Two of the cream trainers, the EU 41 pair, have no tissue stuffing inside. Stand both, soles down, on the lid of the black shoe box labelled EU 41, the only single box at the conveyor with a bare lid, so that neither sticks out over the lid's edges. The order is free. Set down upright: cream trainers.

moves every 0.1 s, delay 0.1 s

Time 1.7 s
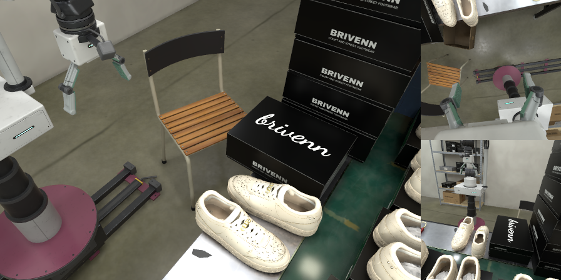C547 R442608387500600500439500421126e327509423

hold
B500504500
B500513500
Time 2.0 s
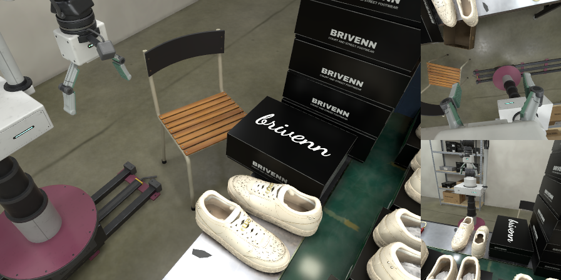C547 R442608387500600500439500421126e327509423

B500525500
B500538500
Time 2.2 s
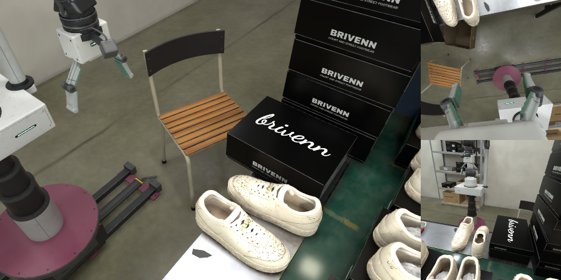C547 R445608390500600500439500421126e330509427

B500549500
B500557499
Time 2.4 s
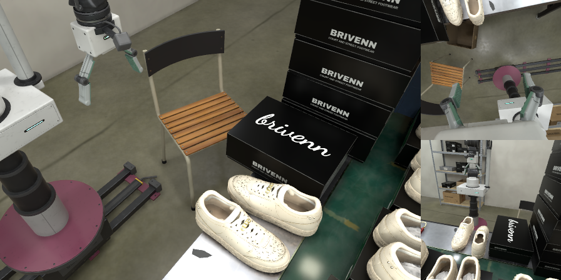C547 R451608398500600500439500421126e336509435

B500563499
B501565500
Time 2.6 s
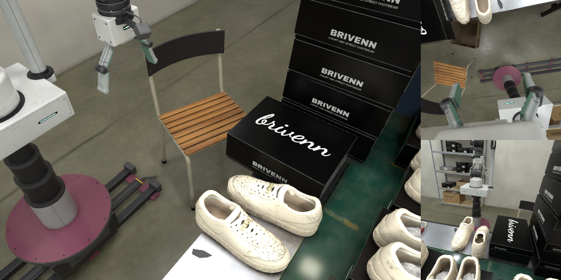C547 R459608409500600500439500421126e344509445

B501565500
B500562500
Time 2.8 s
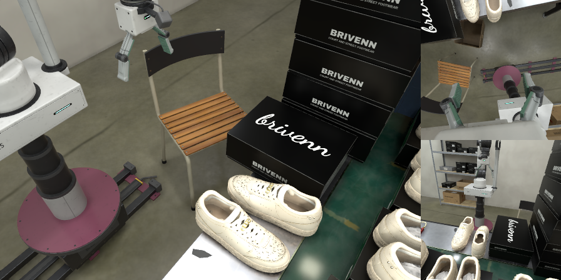C547 R468608420500600500439500421126e353509456

B499557500
B500549500
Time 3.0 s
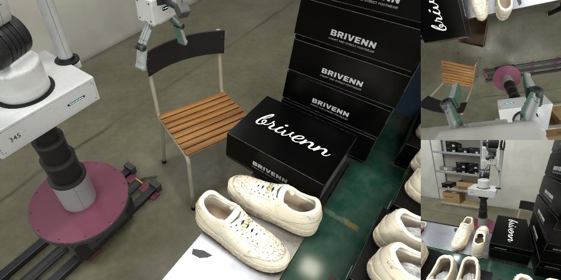C547 R476608430500600500439500421126e360509467

B501539499
B500528499
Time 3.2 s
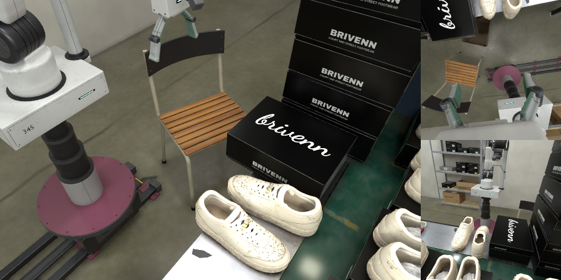C547 R482608438500600500439500421126e366509474

B500515500
hold
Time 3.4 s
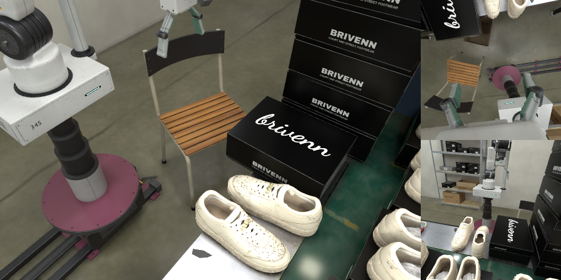C547 R484608440500600500439500421126e368509477

hold
hold
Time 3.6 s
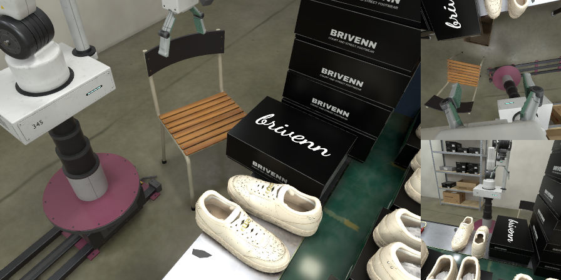C547 R483608440500600500439500421126e368509476

hold
hold
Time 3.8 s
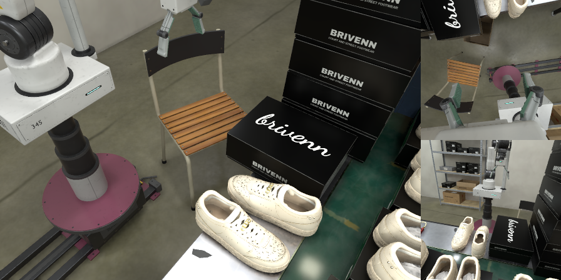C547 R483608440500600500439500421126e368509476

hold
hold
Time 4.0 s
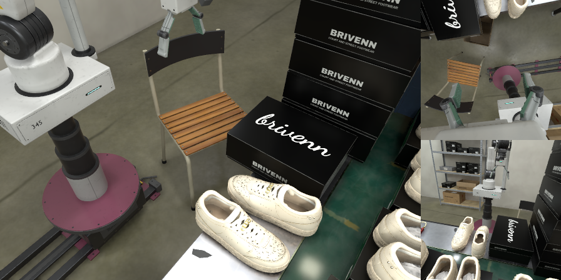C547 R483608440500600500439500421126e368509476

hold
hold
R507507493500500500472
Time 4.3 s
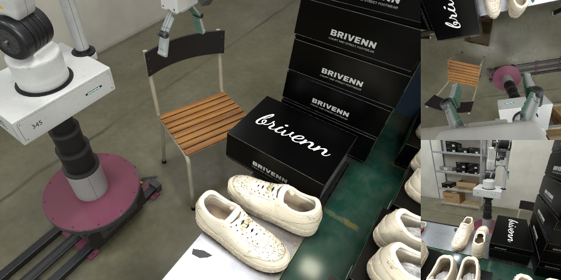C547 R483608440500600500439500421126e368509476

R515516484
R526526474500499500500
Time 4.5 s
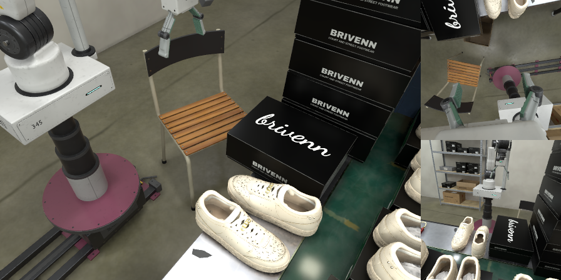C547 R485610438500600500439500421114e371509476

R533533467
R537537463500498500500
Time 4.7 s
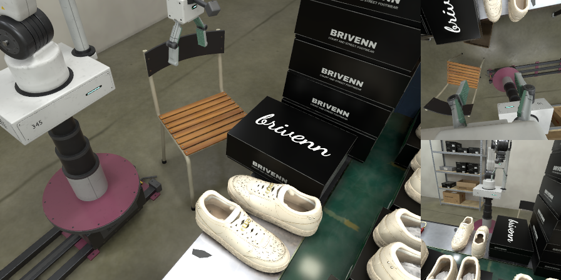C547 R490615433500600500440500420098e378510473

R538539461
R539540460500498500500
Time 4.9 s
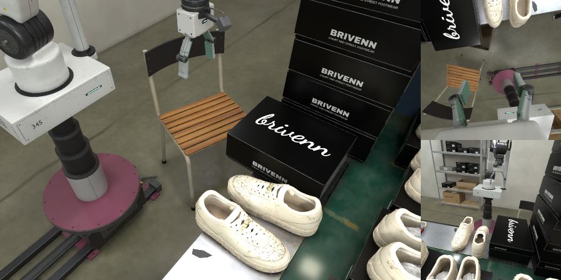C547 R496621427500600500440500420098e387513469

R539540460
R539540460499498500500
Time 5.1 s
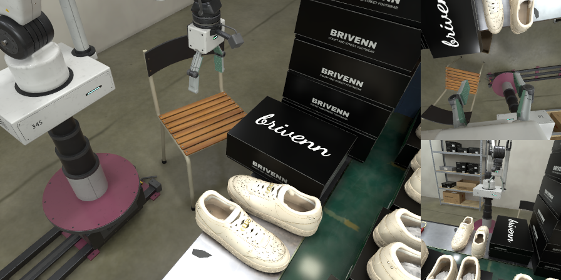C547 R504629419499600501441500419098e396516464

R539540460499498499500
R538540461499498499500
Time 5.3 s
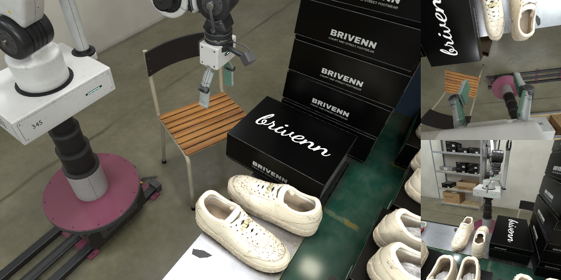C547 R509634414499600500442500419098e404520459

R539539461500498499500
R539540460500498500500
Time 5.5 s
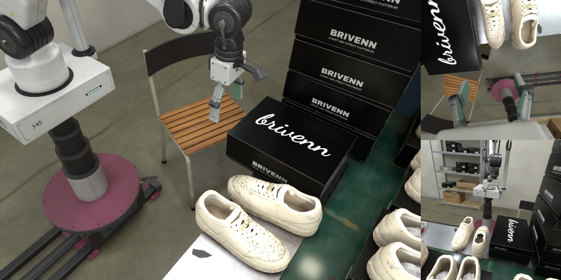C547 R515641407500600500443500418098e412526455

R539540460500498500500
R539540460500498500500
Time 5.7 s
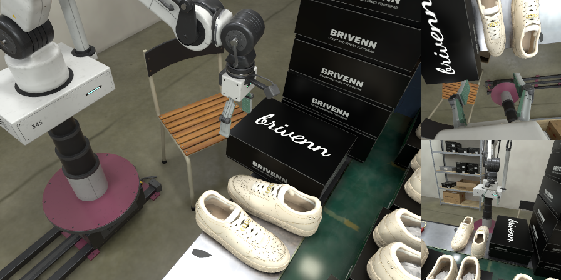C547 R521647401500600500444500417098e420532450

R539539461499498499500
R538539460499498499500
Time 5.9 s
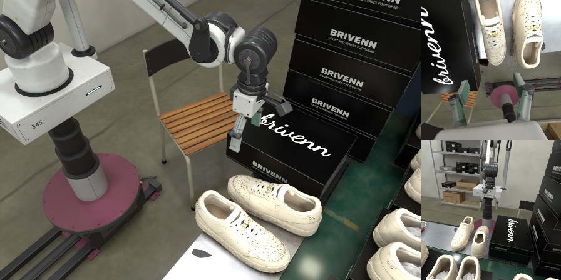C547 R528654394499600501445500417098e426539445

R538540461499498499500
R539540461500498500500
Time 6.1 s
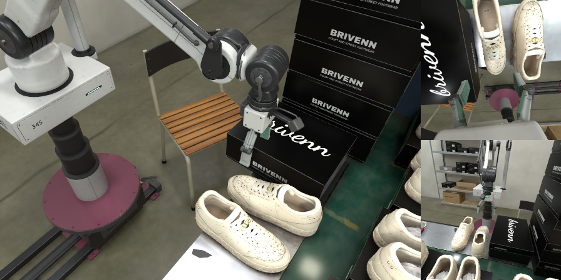C547 R534660388500600500446500416098e432547441

R538539461500498500500
R534535465
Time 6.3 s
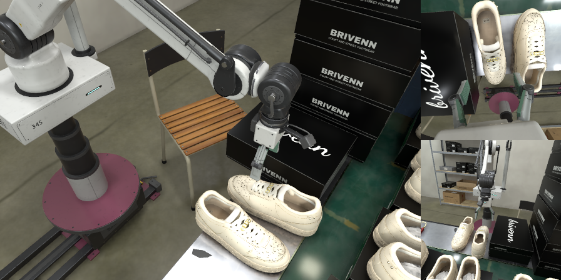C547 R540667381499600500447500415098e438556436

R527528472
R517518483
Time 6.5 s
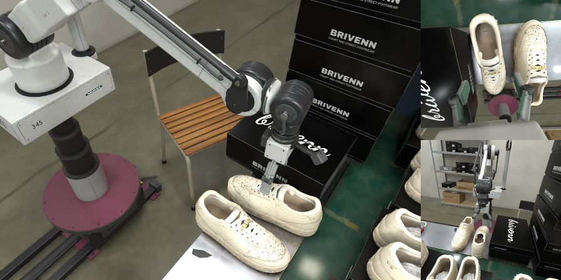C547 R545672376499600501447500415098e442565433

R509509491
R503503497
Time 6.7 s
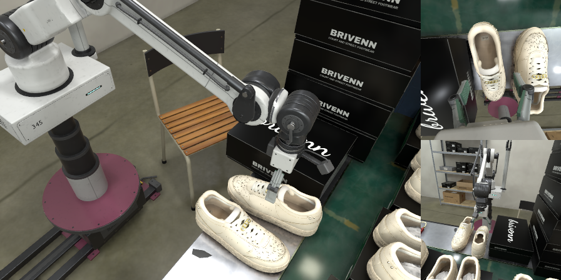C547 R547674374499600500447500415098e444568431

hold
hold
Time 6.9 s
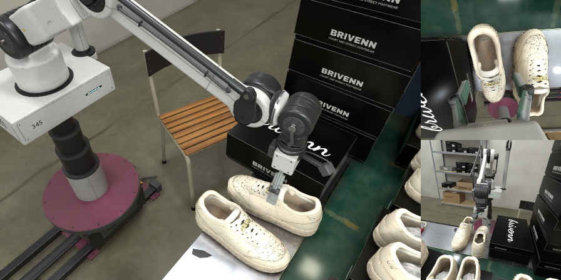C547 R547674374500600500447500415098e444569431

hold
R500514500
R500530499
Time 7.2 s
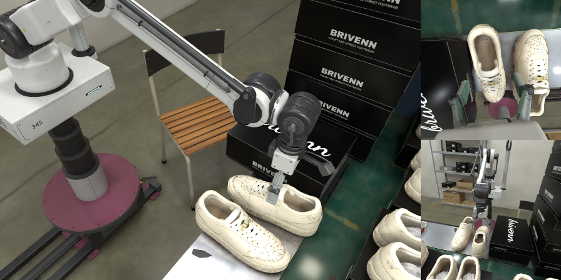C547 R547675374500600500447500415098e444569431

R500549499
R500558499
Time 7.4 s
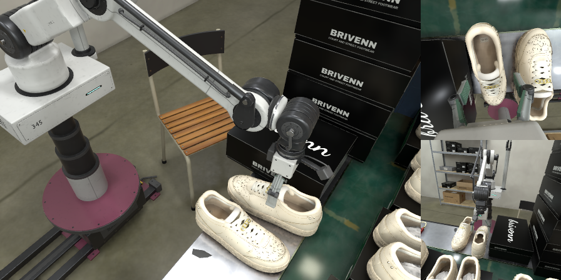C547 R547682373500600500447500415098e446572430

R500555500
R500544500
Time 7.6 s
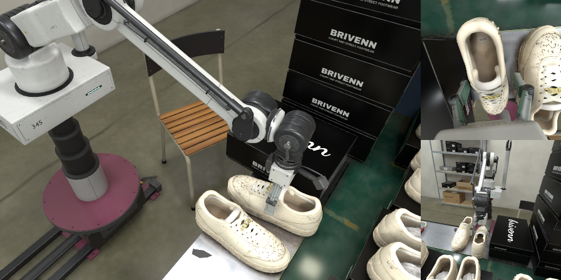C547 R547692373500600500447500415098e448578429

R500528500
R499515500500500500460
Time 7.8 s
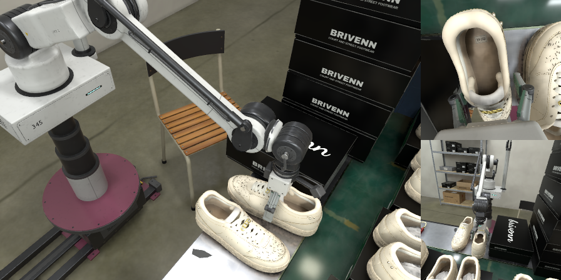C547 R547697373500600500447500415098e449581429

R500507500500500500460
R500502500500500500460
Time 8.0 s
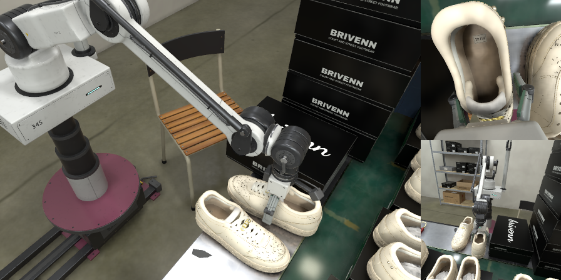C547 R547699374500600500447500415093e449582428

R500501499500500500460
R499501498500500500490
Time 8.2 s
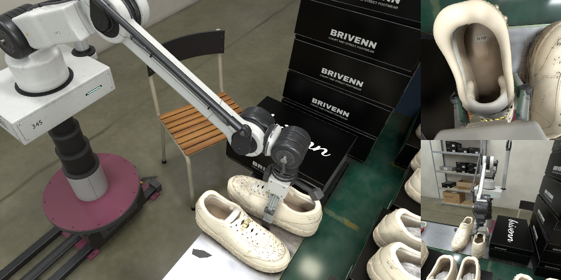C547 R548699374500600500447500415086e449582428

R499501499499500500490
R499502499499500500490
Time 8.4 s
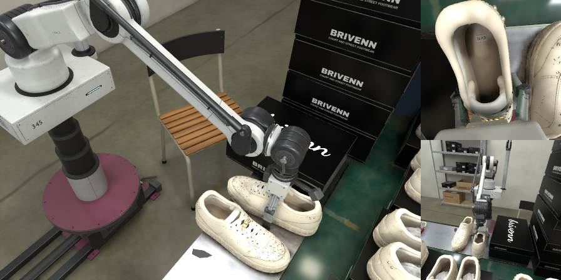C547 R547699374500600501447501415082e449582428

R500502499499500500490
R500502499500500500490
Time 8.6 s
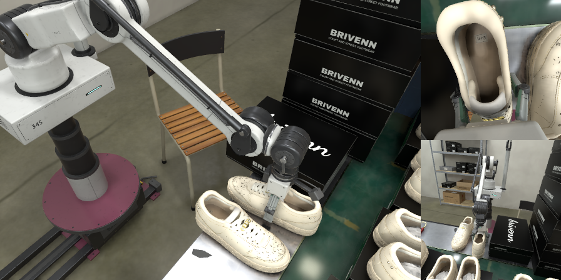C547 R547699374500600500447500415079e449582428

R500502499500500500490
R500502499500500500490
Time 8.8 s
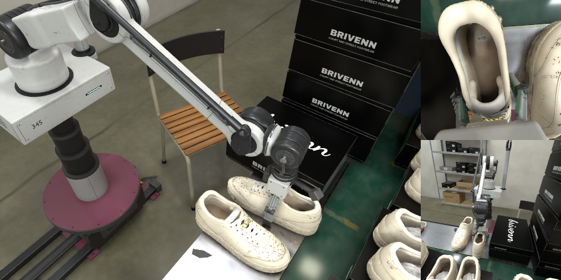C547 R547699374500600500447500415075e449582428

R500502499499500500490
R500502499500500500490
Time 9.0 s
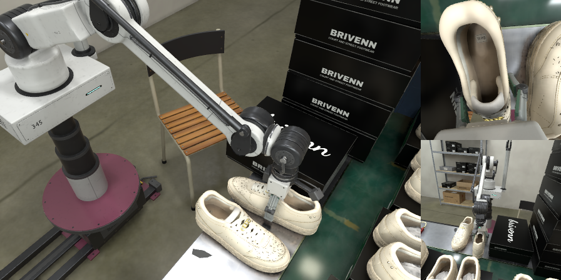C547 R547699374500600500447500415073e449582428

R500502499500500500490
R500502499500500500490
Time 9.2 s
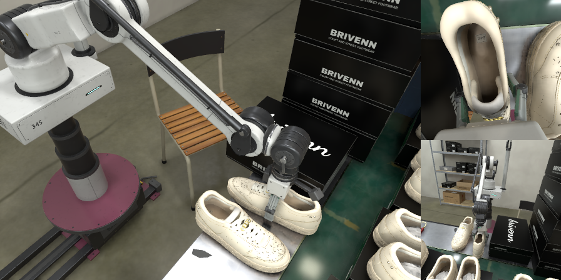C547 R547699374500600500447501415070e449582428

R500500499499500500490
R500490499499500500490
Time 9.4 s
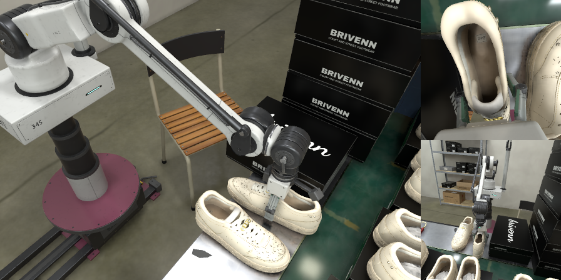C547 R547699374500600500447500415069e449582428

R500478499499500500490
R499460500
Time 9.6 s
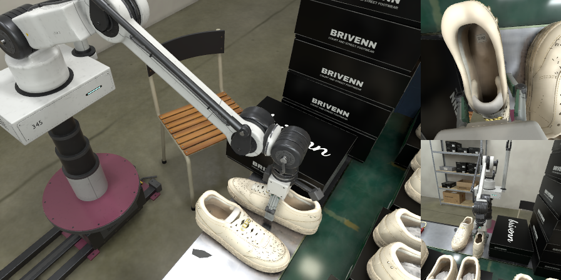C547 R547697373500600500447500415068e449580429

R499446501
R500438501
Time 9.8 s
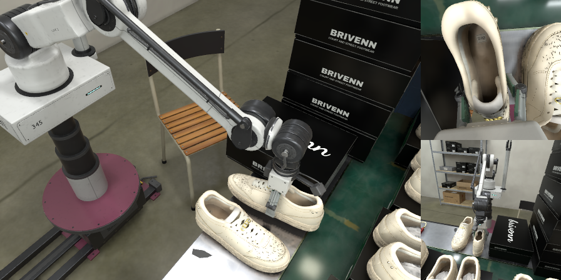C547 R547689373500600499447500415067e447576430

R501435502
R503437508
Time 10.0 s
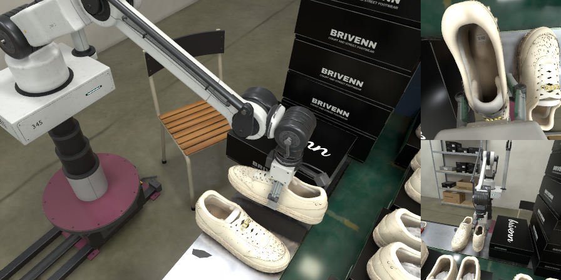C547 R547679373500600500447500415067e445570431

R506443516
R509457524
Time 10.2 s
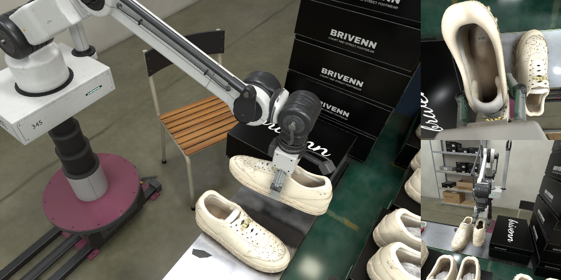C547 R549667376500600500447500415067e443566433

R511472527
R508486520
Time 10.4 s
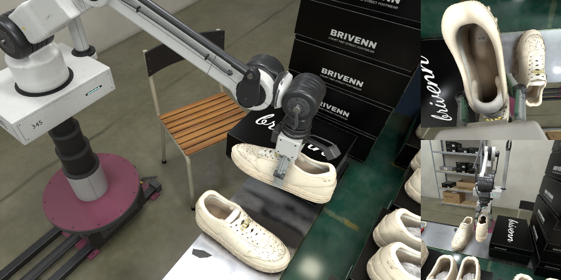C547 R550663380500600499447500415067e443563436

hold
R501497504
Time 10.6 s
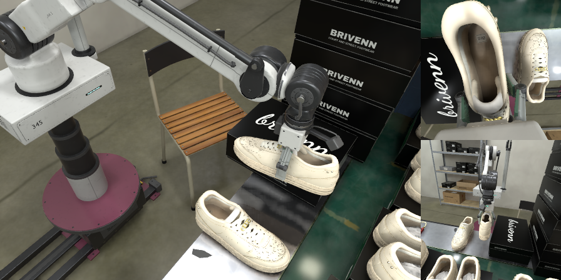C547 R551662382500600499447499415067e443562437

R500499501501500500500
R500499501
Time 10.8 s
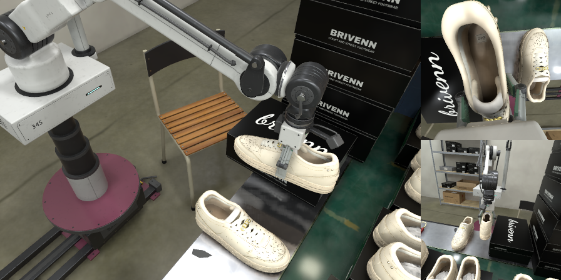C547 R551662382500600500447500415067e443562437

hold
R503498506
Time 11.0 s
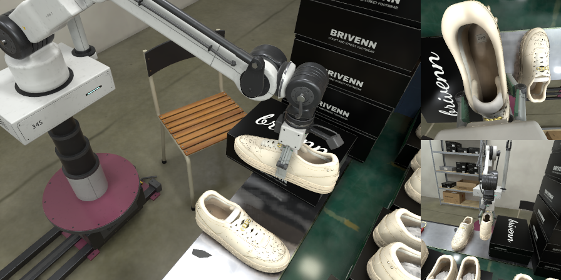C547 R551662383500600500447500415067e443562437

R508498517500501500500
R516498532500502500500
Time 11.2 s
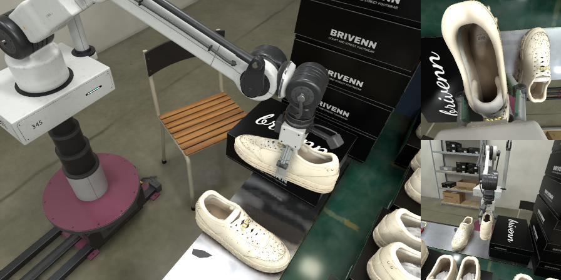C547 R552662384500600500447500415067e443562438

R522499545500504501500
R527499555500505501500
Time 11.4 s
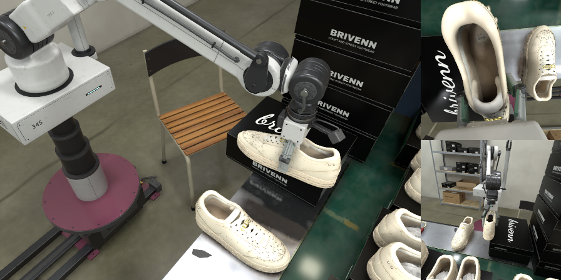C547 R555662391500600500445500416067e445562440

R529499559500506500500
R530498561500506500500
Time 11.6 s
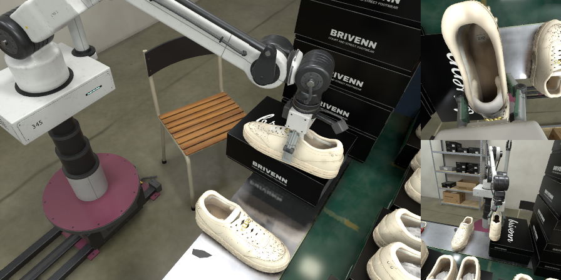C547 R560663400500600500443500418067e447563445

R530498561500506500500
R530499561500506500500
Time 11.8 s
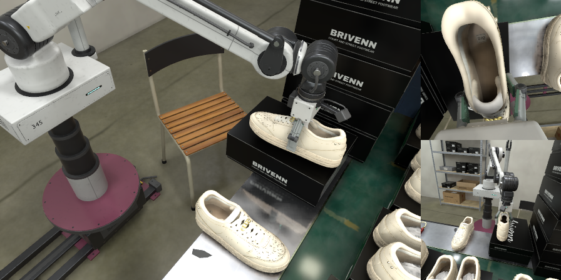C547 R565662410500600500440499420067e450565449

R530500562
R526504556
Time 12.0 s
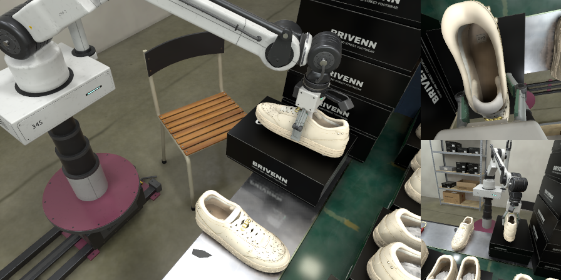C547 R570663420499600499437499422067e452567453

R522512546
R515519531
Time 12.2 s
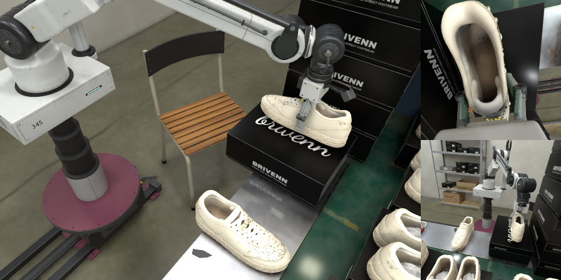C547 R574664428500600499437499422067e455570457

R508520517
R503515507
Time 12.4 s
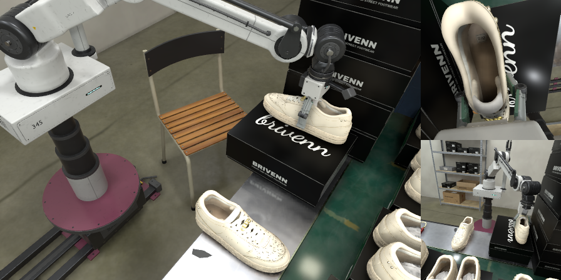C547 R576668432500600499437499422067e456572458

hold
hold
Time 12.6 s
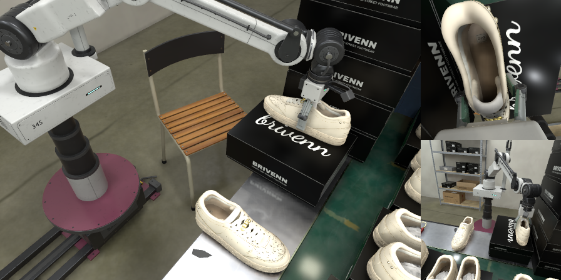C547 R576670432500600500437500422067e457573458

hold
R500502500500500500525
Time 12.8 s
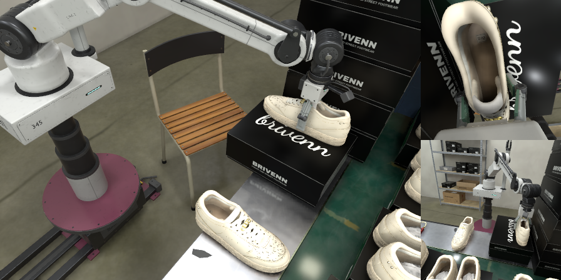C547 R576670432500600500437500422067e457573458

hold
hold
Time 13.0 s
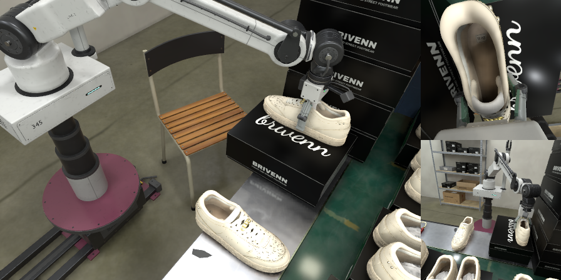C547 R576670432500600500437500422081e457573458

hold
hold
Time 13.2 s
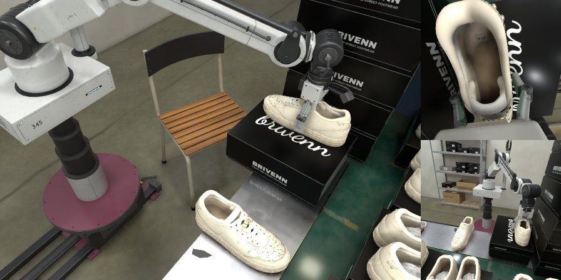C547 R576670432500600500437500422093e457573458

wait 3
R500486500
R500471500
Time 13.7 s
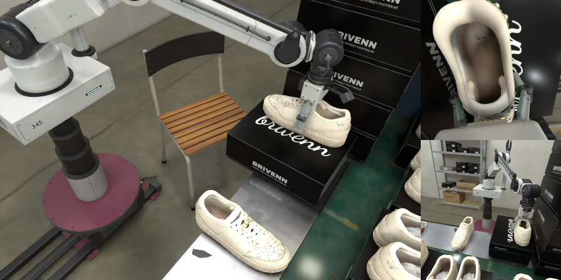C547 R576669432500600500437500422093e457573458

R499452500
R498441499
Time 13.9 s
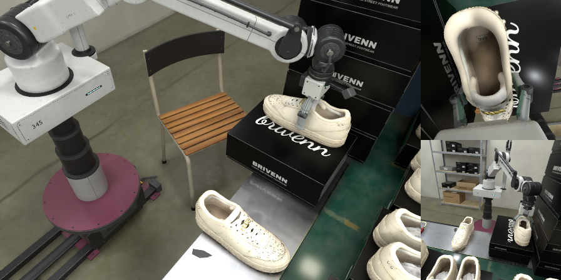C547 R576663432500600500437500422093e455570459

R494437492
R487441482
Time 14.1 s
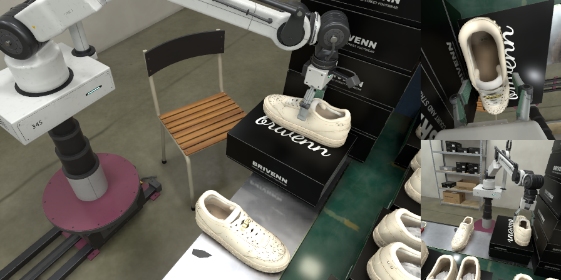C547 R575650431500600500437500422093e453566459

R476457468
R467475456500500500533
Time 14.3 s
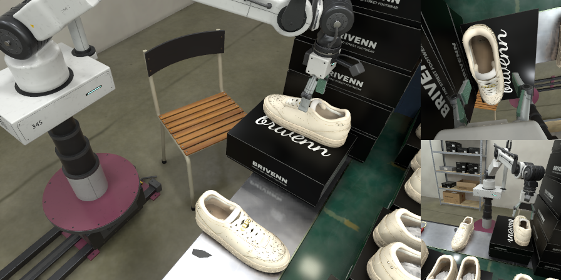C547 R573644428500600500437500422093e450561458

R460490447
R458499444
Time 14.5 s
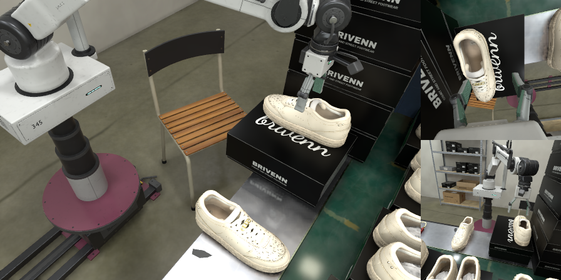C547 R567641420500600500437500422100e446556454

R457505443
R457510444
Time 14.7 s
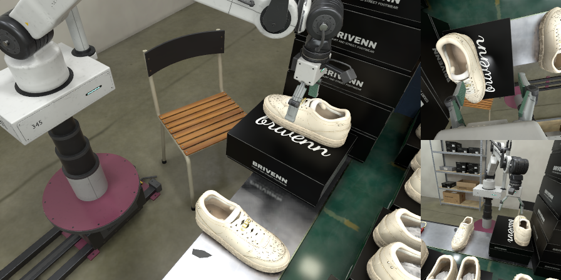C547 R560642411500600500437500422125e442552451

R458517444
R459522446
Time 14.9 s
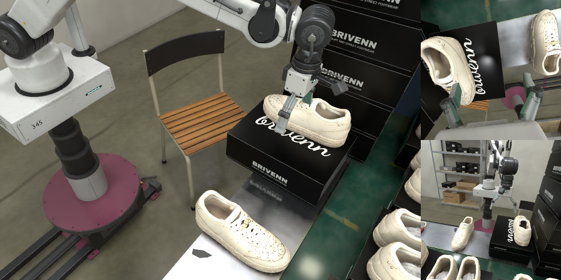C547 R553644401501600500437500422126e438550447

R460527447500499501500
R461531448
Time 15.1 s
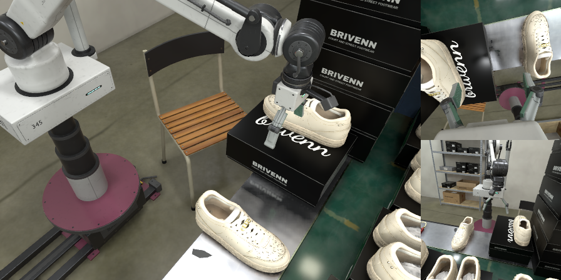C547 R546648393500600500437500422126e436549444

R461533449
R462534449500499500500
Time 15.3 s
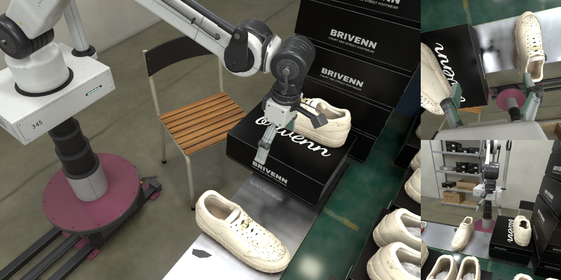C547 R540654384500600500438500422126e434549440

R462534450
R462534450
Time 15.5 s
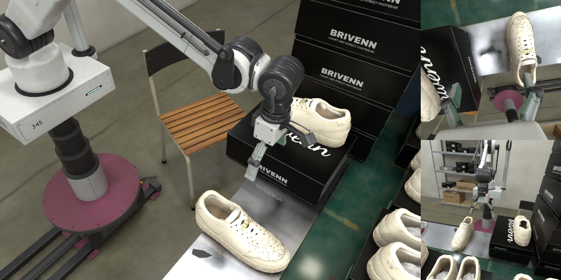C547 R533659376500600500438501421126e432550436

R462534449
R463533450499499501500
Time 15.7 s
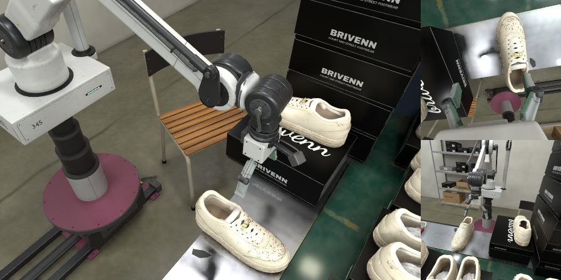C547 R527665368501600500438501421126e431551431

R467529456
R473524464
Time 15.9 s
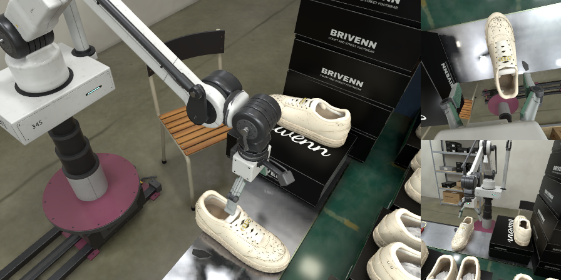C547 R521670360500600500439500421126e430553427

R482516477
R490508488500500500500
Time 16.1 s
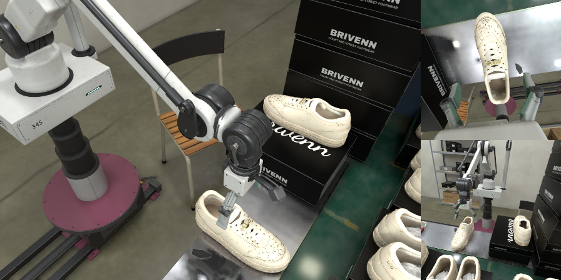C547 R518673355500600500439500421126e429555424

R497503496
hold
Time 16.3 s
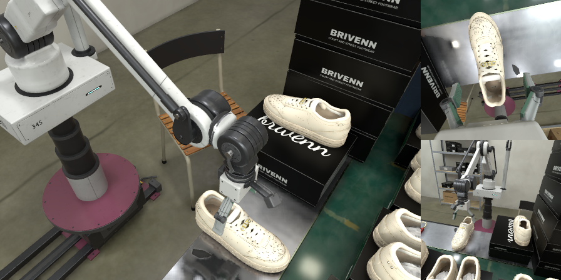C547 R517674355500600500439500421126e429555423

hold
R500514500
R500530500
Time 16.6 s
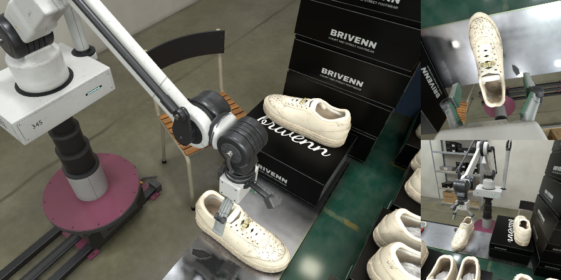C547 R517675354500600500439500421126e429556423

R500549500
R501559500
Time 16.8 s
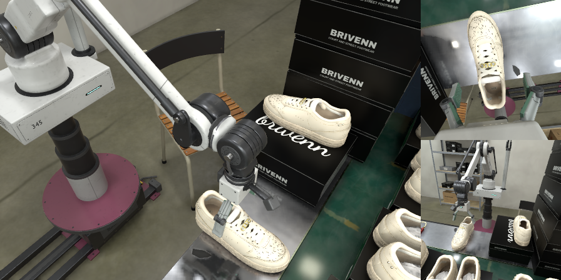C547 R517679354500600500439500421126e431559422

R500555500
R500544500500500500460
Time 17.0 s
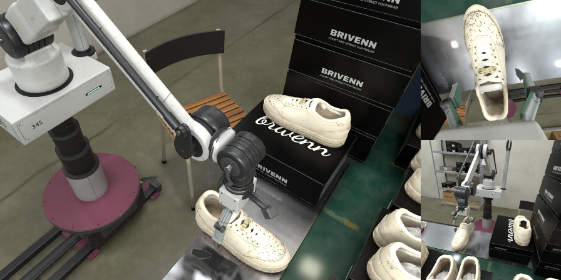C547 R517689354500600500439500421126e434565420

R500528500500500500460
R500515500500500500460
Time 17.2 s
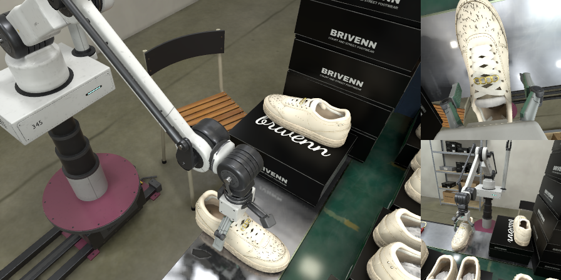C547 R517696354500600500439500421122e435568419

R500507500500500500460
R500502500500500500460
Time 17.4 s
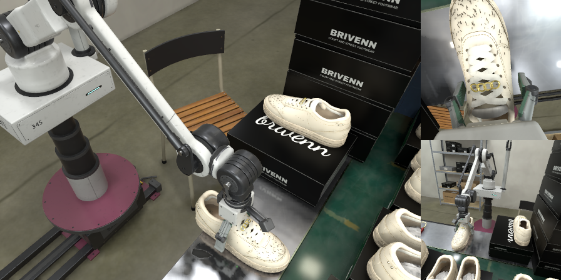C547 R517699354500600500439500421098e436569418

R500500500500500500460
R500501499500500500490
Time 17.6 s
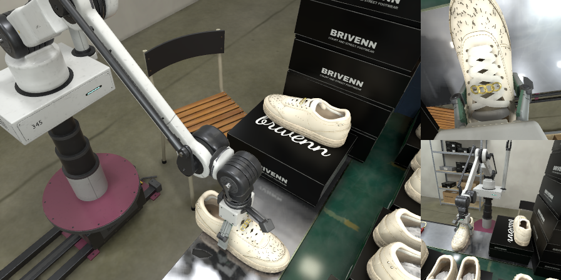C547 R517699355500600500439500421087e436569418

R500501500500500500490
R500501500500500500490
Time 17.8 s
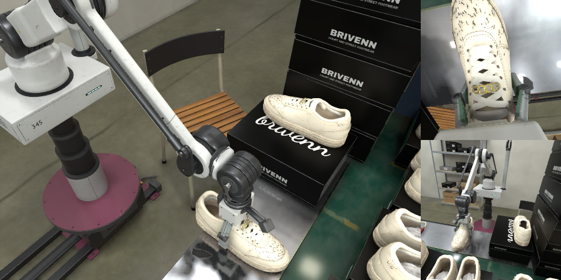C547 R517699354500600500439500421081e436569418

R500501500500500500490
R500501500500500500490
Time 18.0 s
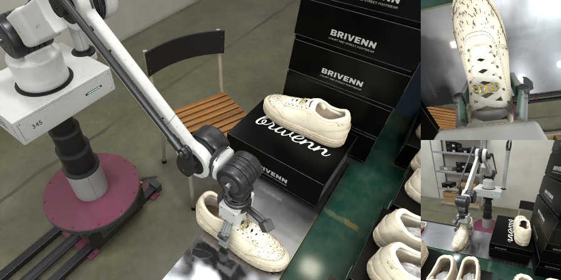C547 R517699354500600500439500421078e436569418

R500501500500500500490
R500501500500500500490
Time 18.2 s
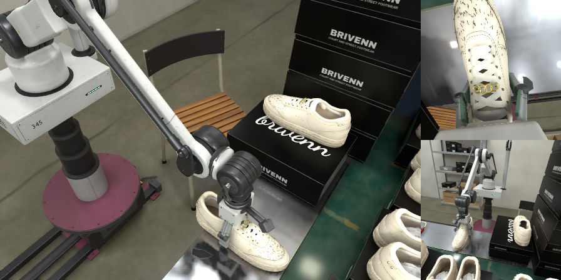C547 R517699354500600500439500421075e436569418

R500501500500500500490
R500501500500500501490
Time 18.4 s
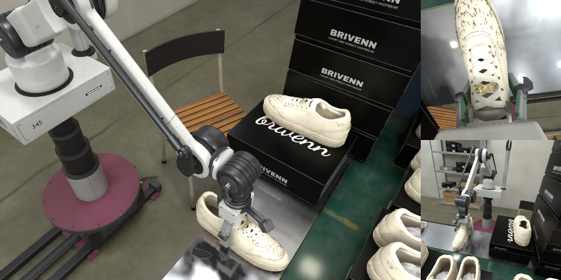C547 R517699354500600500439500421072e436569418

R500501500500500501490
R500501500500500500490
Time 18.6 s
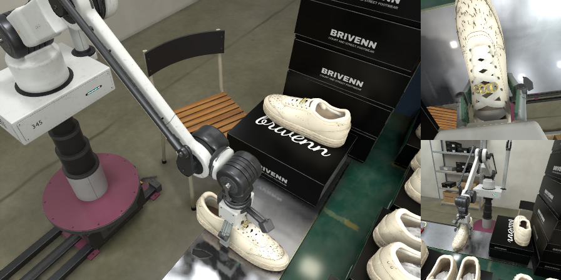C547 R517699354500600500439500421070e436569418

R500499500500500500490
R500490500500500500490
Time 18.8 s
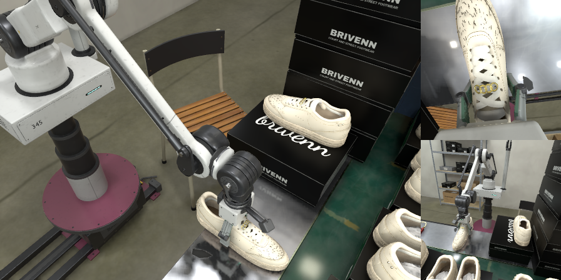C547 R517699354500600500439500421068e436569418

R500477500
R500460500
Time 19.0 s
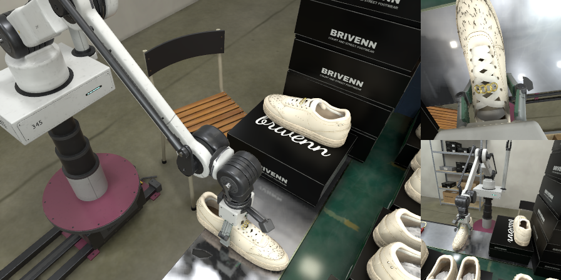C547 R517697354500600500439500421067e435568419

R500447500
R500439500
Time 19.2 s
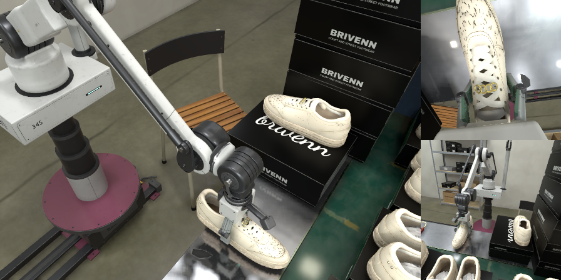C547 R517691354500600500439500421067e433563420

R501436502
R504438508
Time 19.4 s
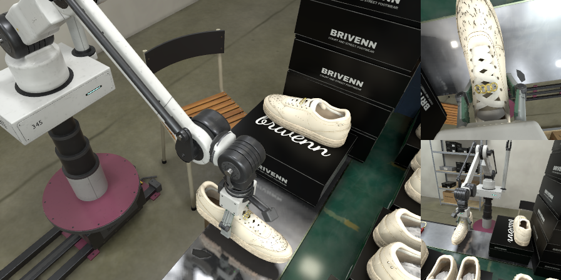C547 R517681354500600500439500421067e431558422

R509443515
R514458522
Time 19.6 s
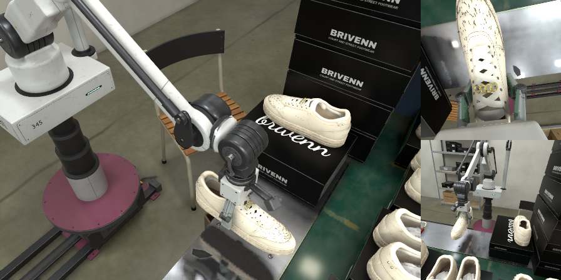C547 R518669356500600500439500421067e428553425

R516473524
R512487518
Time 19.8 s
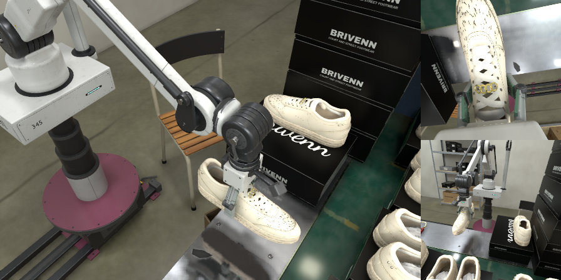C547 R520665359500600500439500421067e428551428

hold
hold
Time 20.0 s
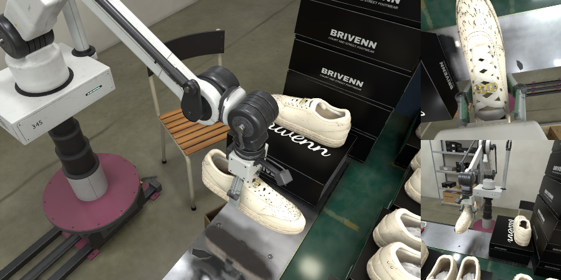C547 R522663362500600500439500421067e429550429

hold
hold
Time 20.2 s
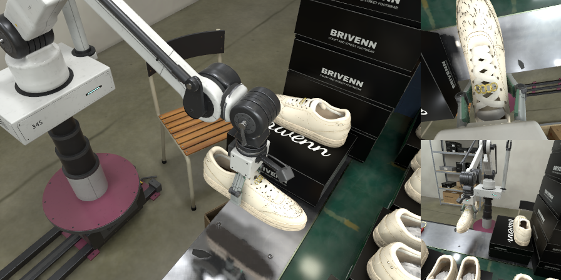C547 R522663363500600500439500421067e429550429

R506499512
R514499525
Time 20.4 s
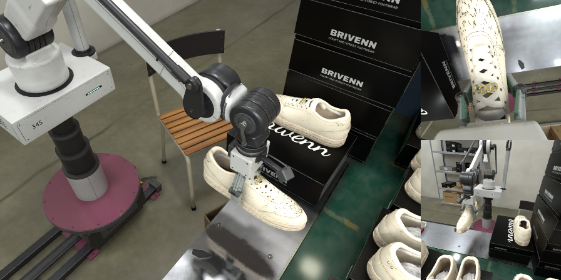C547 R523663363500600500439500421067e429550430

R523499542
R530498553500501500500
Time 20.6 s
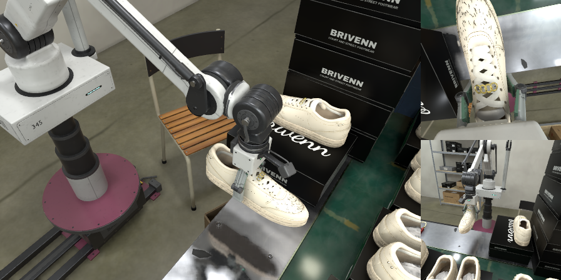C547 R526663369500600500439500421067e430550432

R533498560
R535498562
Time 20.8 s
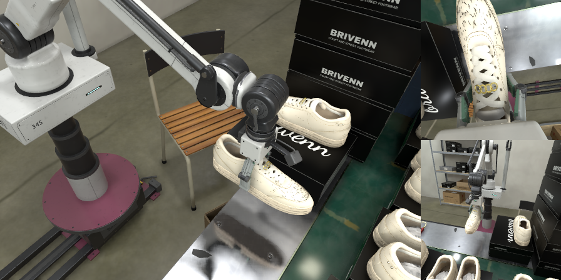C547 R533663381500600500438500421067e432549436

R535498563
R535499563500501499500
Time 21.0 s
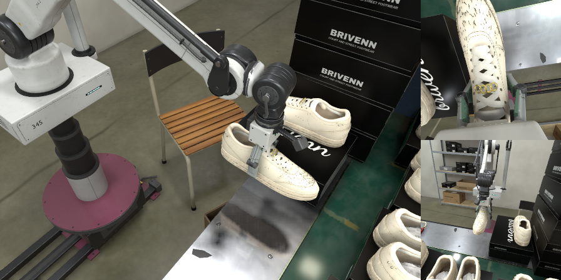C547 R537663388500600500438500421067e435550440

R535499563
R534501561
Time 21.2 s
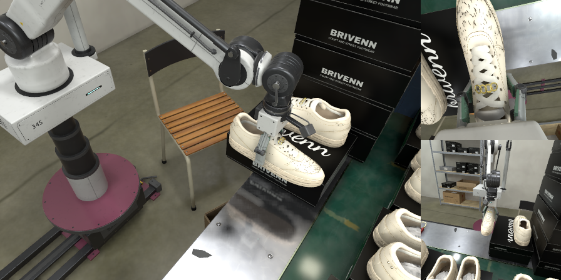C547 R543663399500600500438500422067e437550445

R529507554500500500500
R524514544
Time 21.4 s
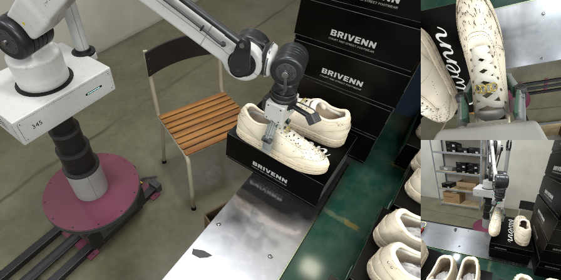C547 R548664408500600500438500422067e440552449

R515518528
R508517514
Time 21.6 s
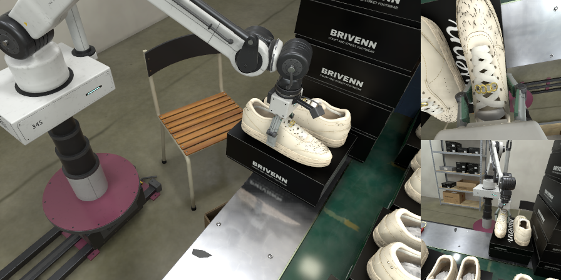C547 R552667414500600500438500422067e443554451

R502512504
hold
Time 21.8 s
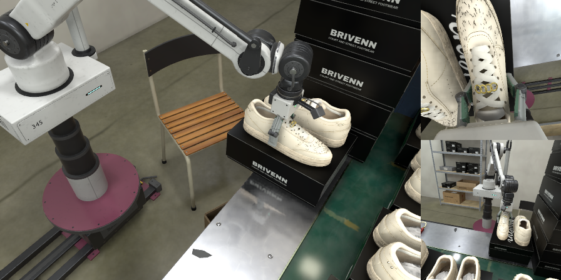C547 R552669415500600500438500422067e444555451

hold
hold
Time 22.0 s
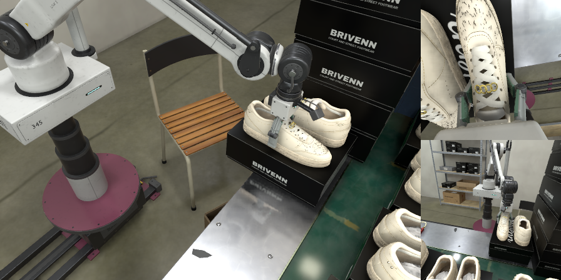C547 R552670415500600500438500422067e444555451

R500501500500500500525
hold
hold
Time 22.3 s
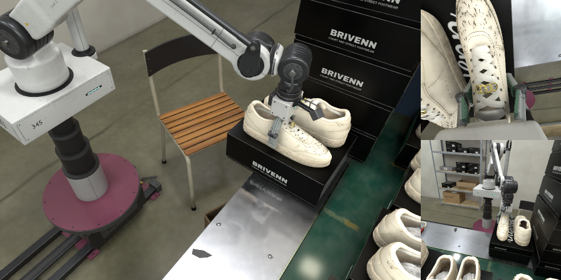C547 R552670415500600500438500422071e444555451

hold
hold
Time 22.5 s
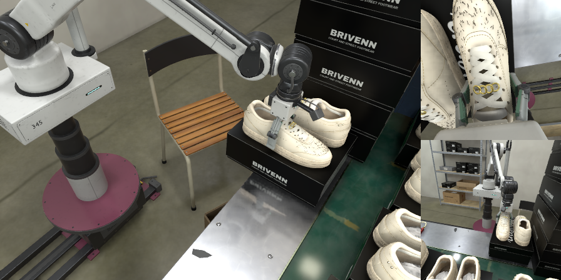C547 R552670415500600500438500422092e444555451

hold
R500498500
R500486500
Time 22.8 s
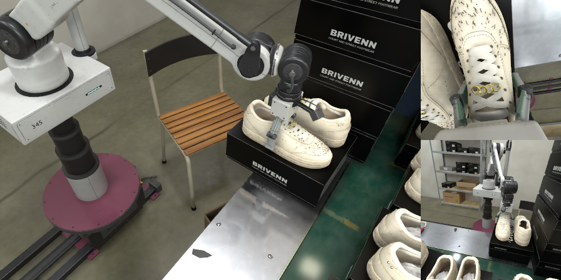C547 R552670415500600500438500422092e444555451

R500470500
R500452500
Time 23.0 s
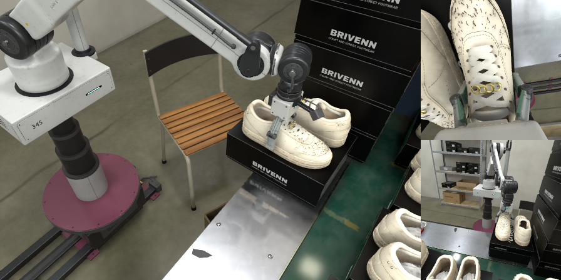C547 R552666415500600500438500422093e443554451

R498439501
R490435502
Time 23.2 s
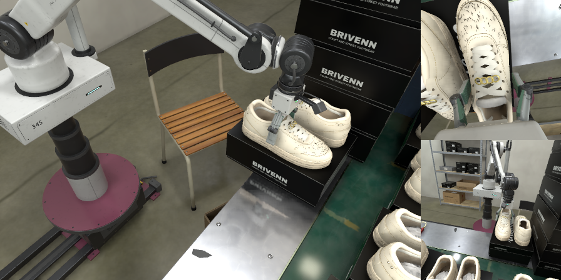C547 R552660415500600500438500422093e440550452

R478437504
R460450506
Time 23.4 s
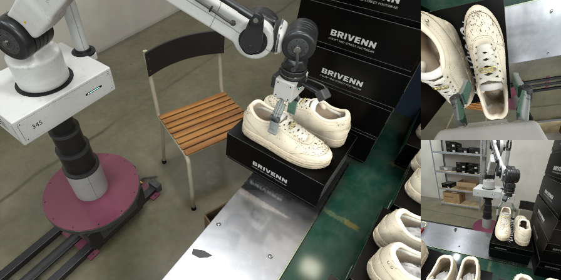C547 R551649415500600500438500422092e436545454

R446465508500500500533
R443478509
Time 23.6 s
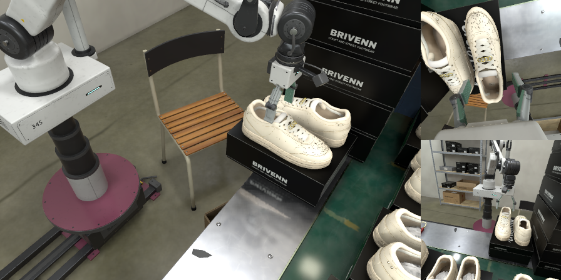C547 R544641416500600500438500422092e428537456

R449486508
R466493505
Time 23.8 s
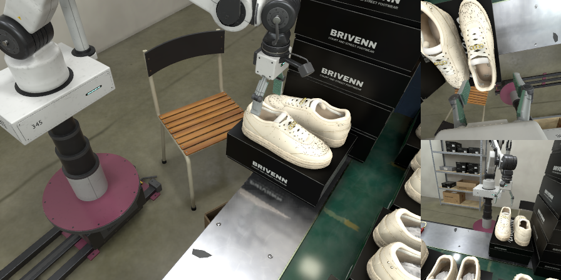C547 R535637418501600500438500422107e421531458

hold
R494499501
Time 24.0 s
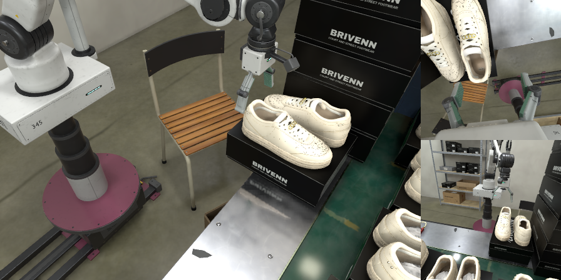C547 R529636419501600500438500422125e418528458

hold
hold
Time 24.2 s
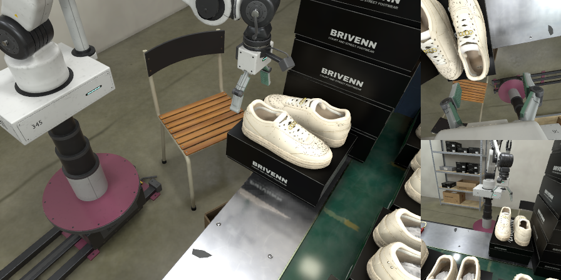C547 R528636419500600500438500422125e418528458

hold
hold
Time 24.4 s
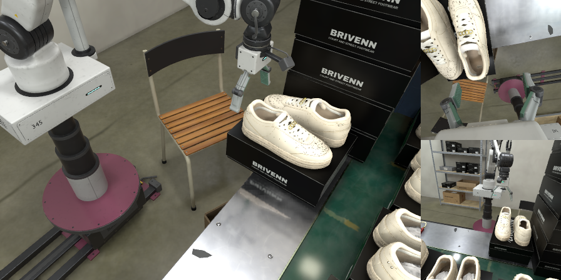C547 R528636419500600500438500422125e418528458

hold
hold
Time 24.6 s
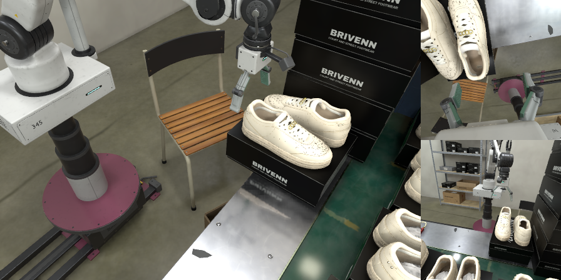C547 R528636419500600500438500422125e418528458

hold
hold
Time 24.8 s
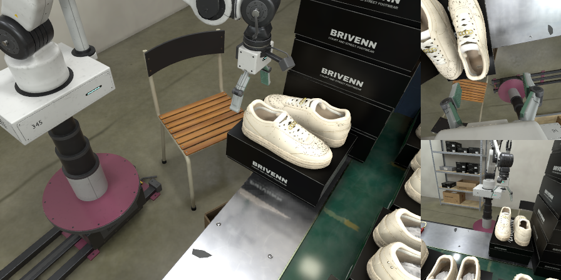C547 R528636419500600500438500422125e418528458

hold
hold
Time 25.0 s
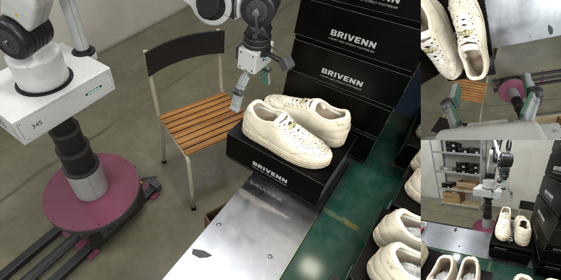C547 R528636419500600500438500422125e418528458

done
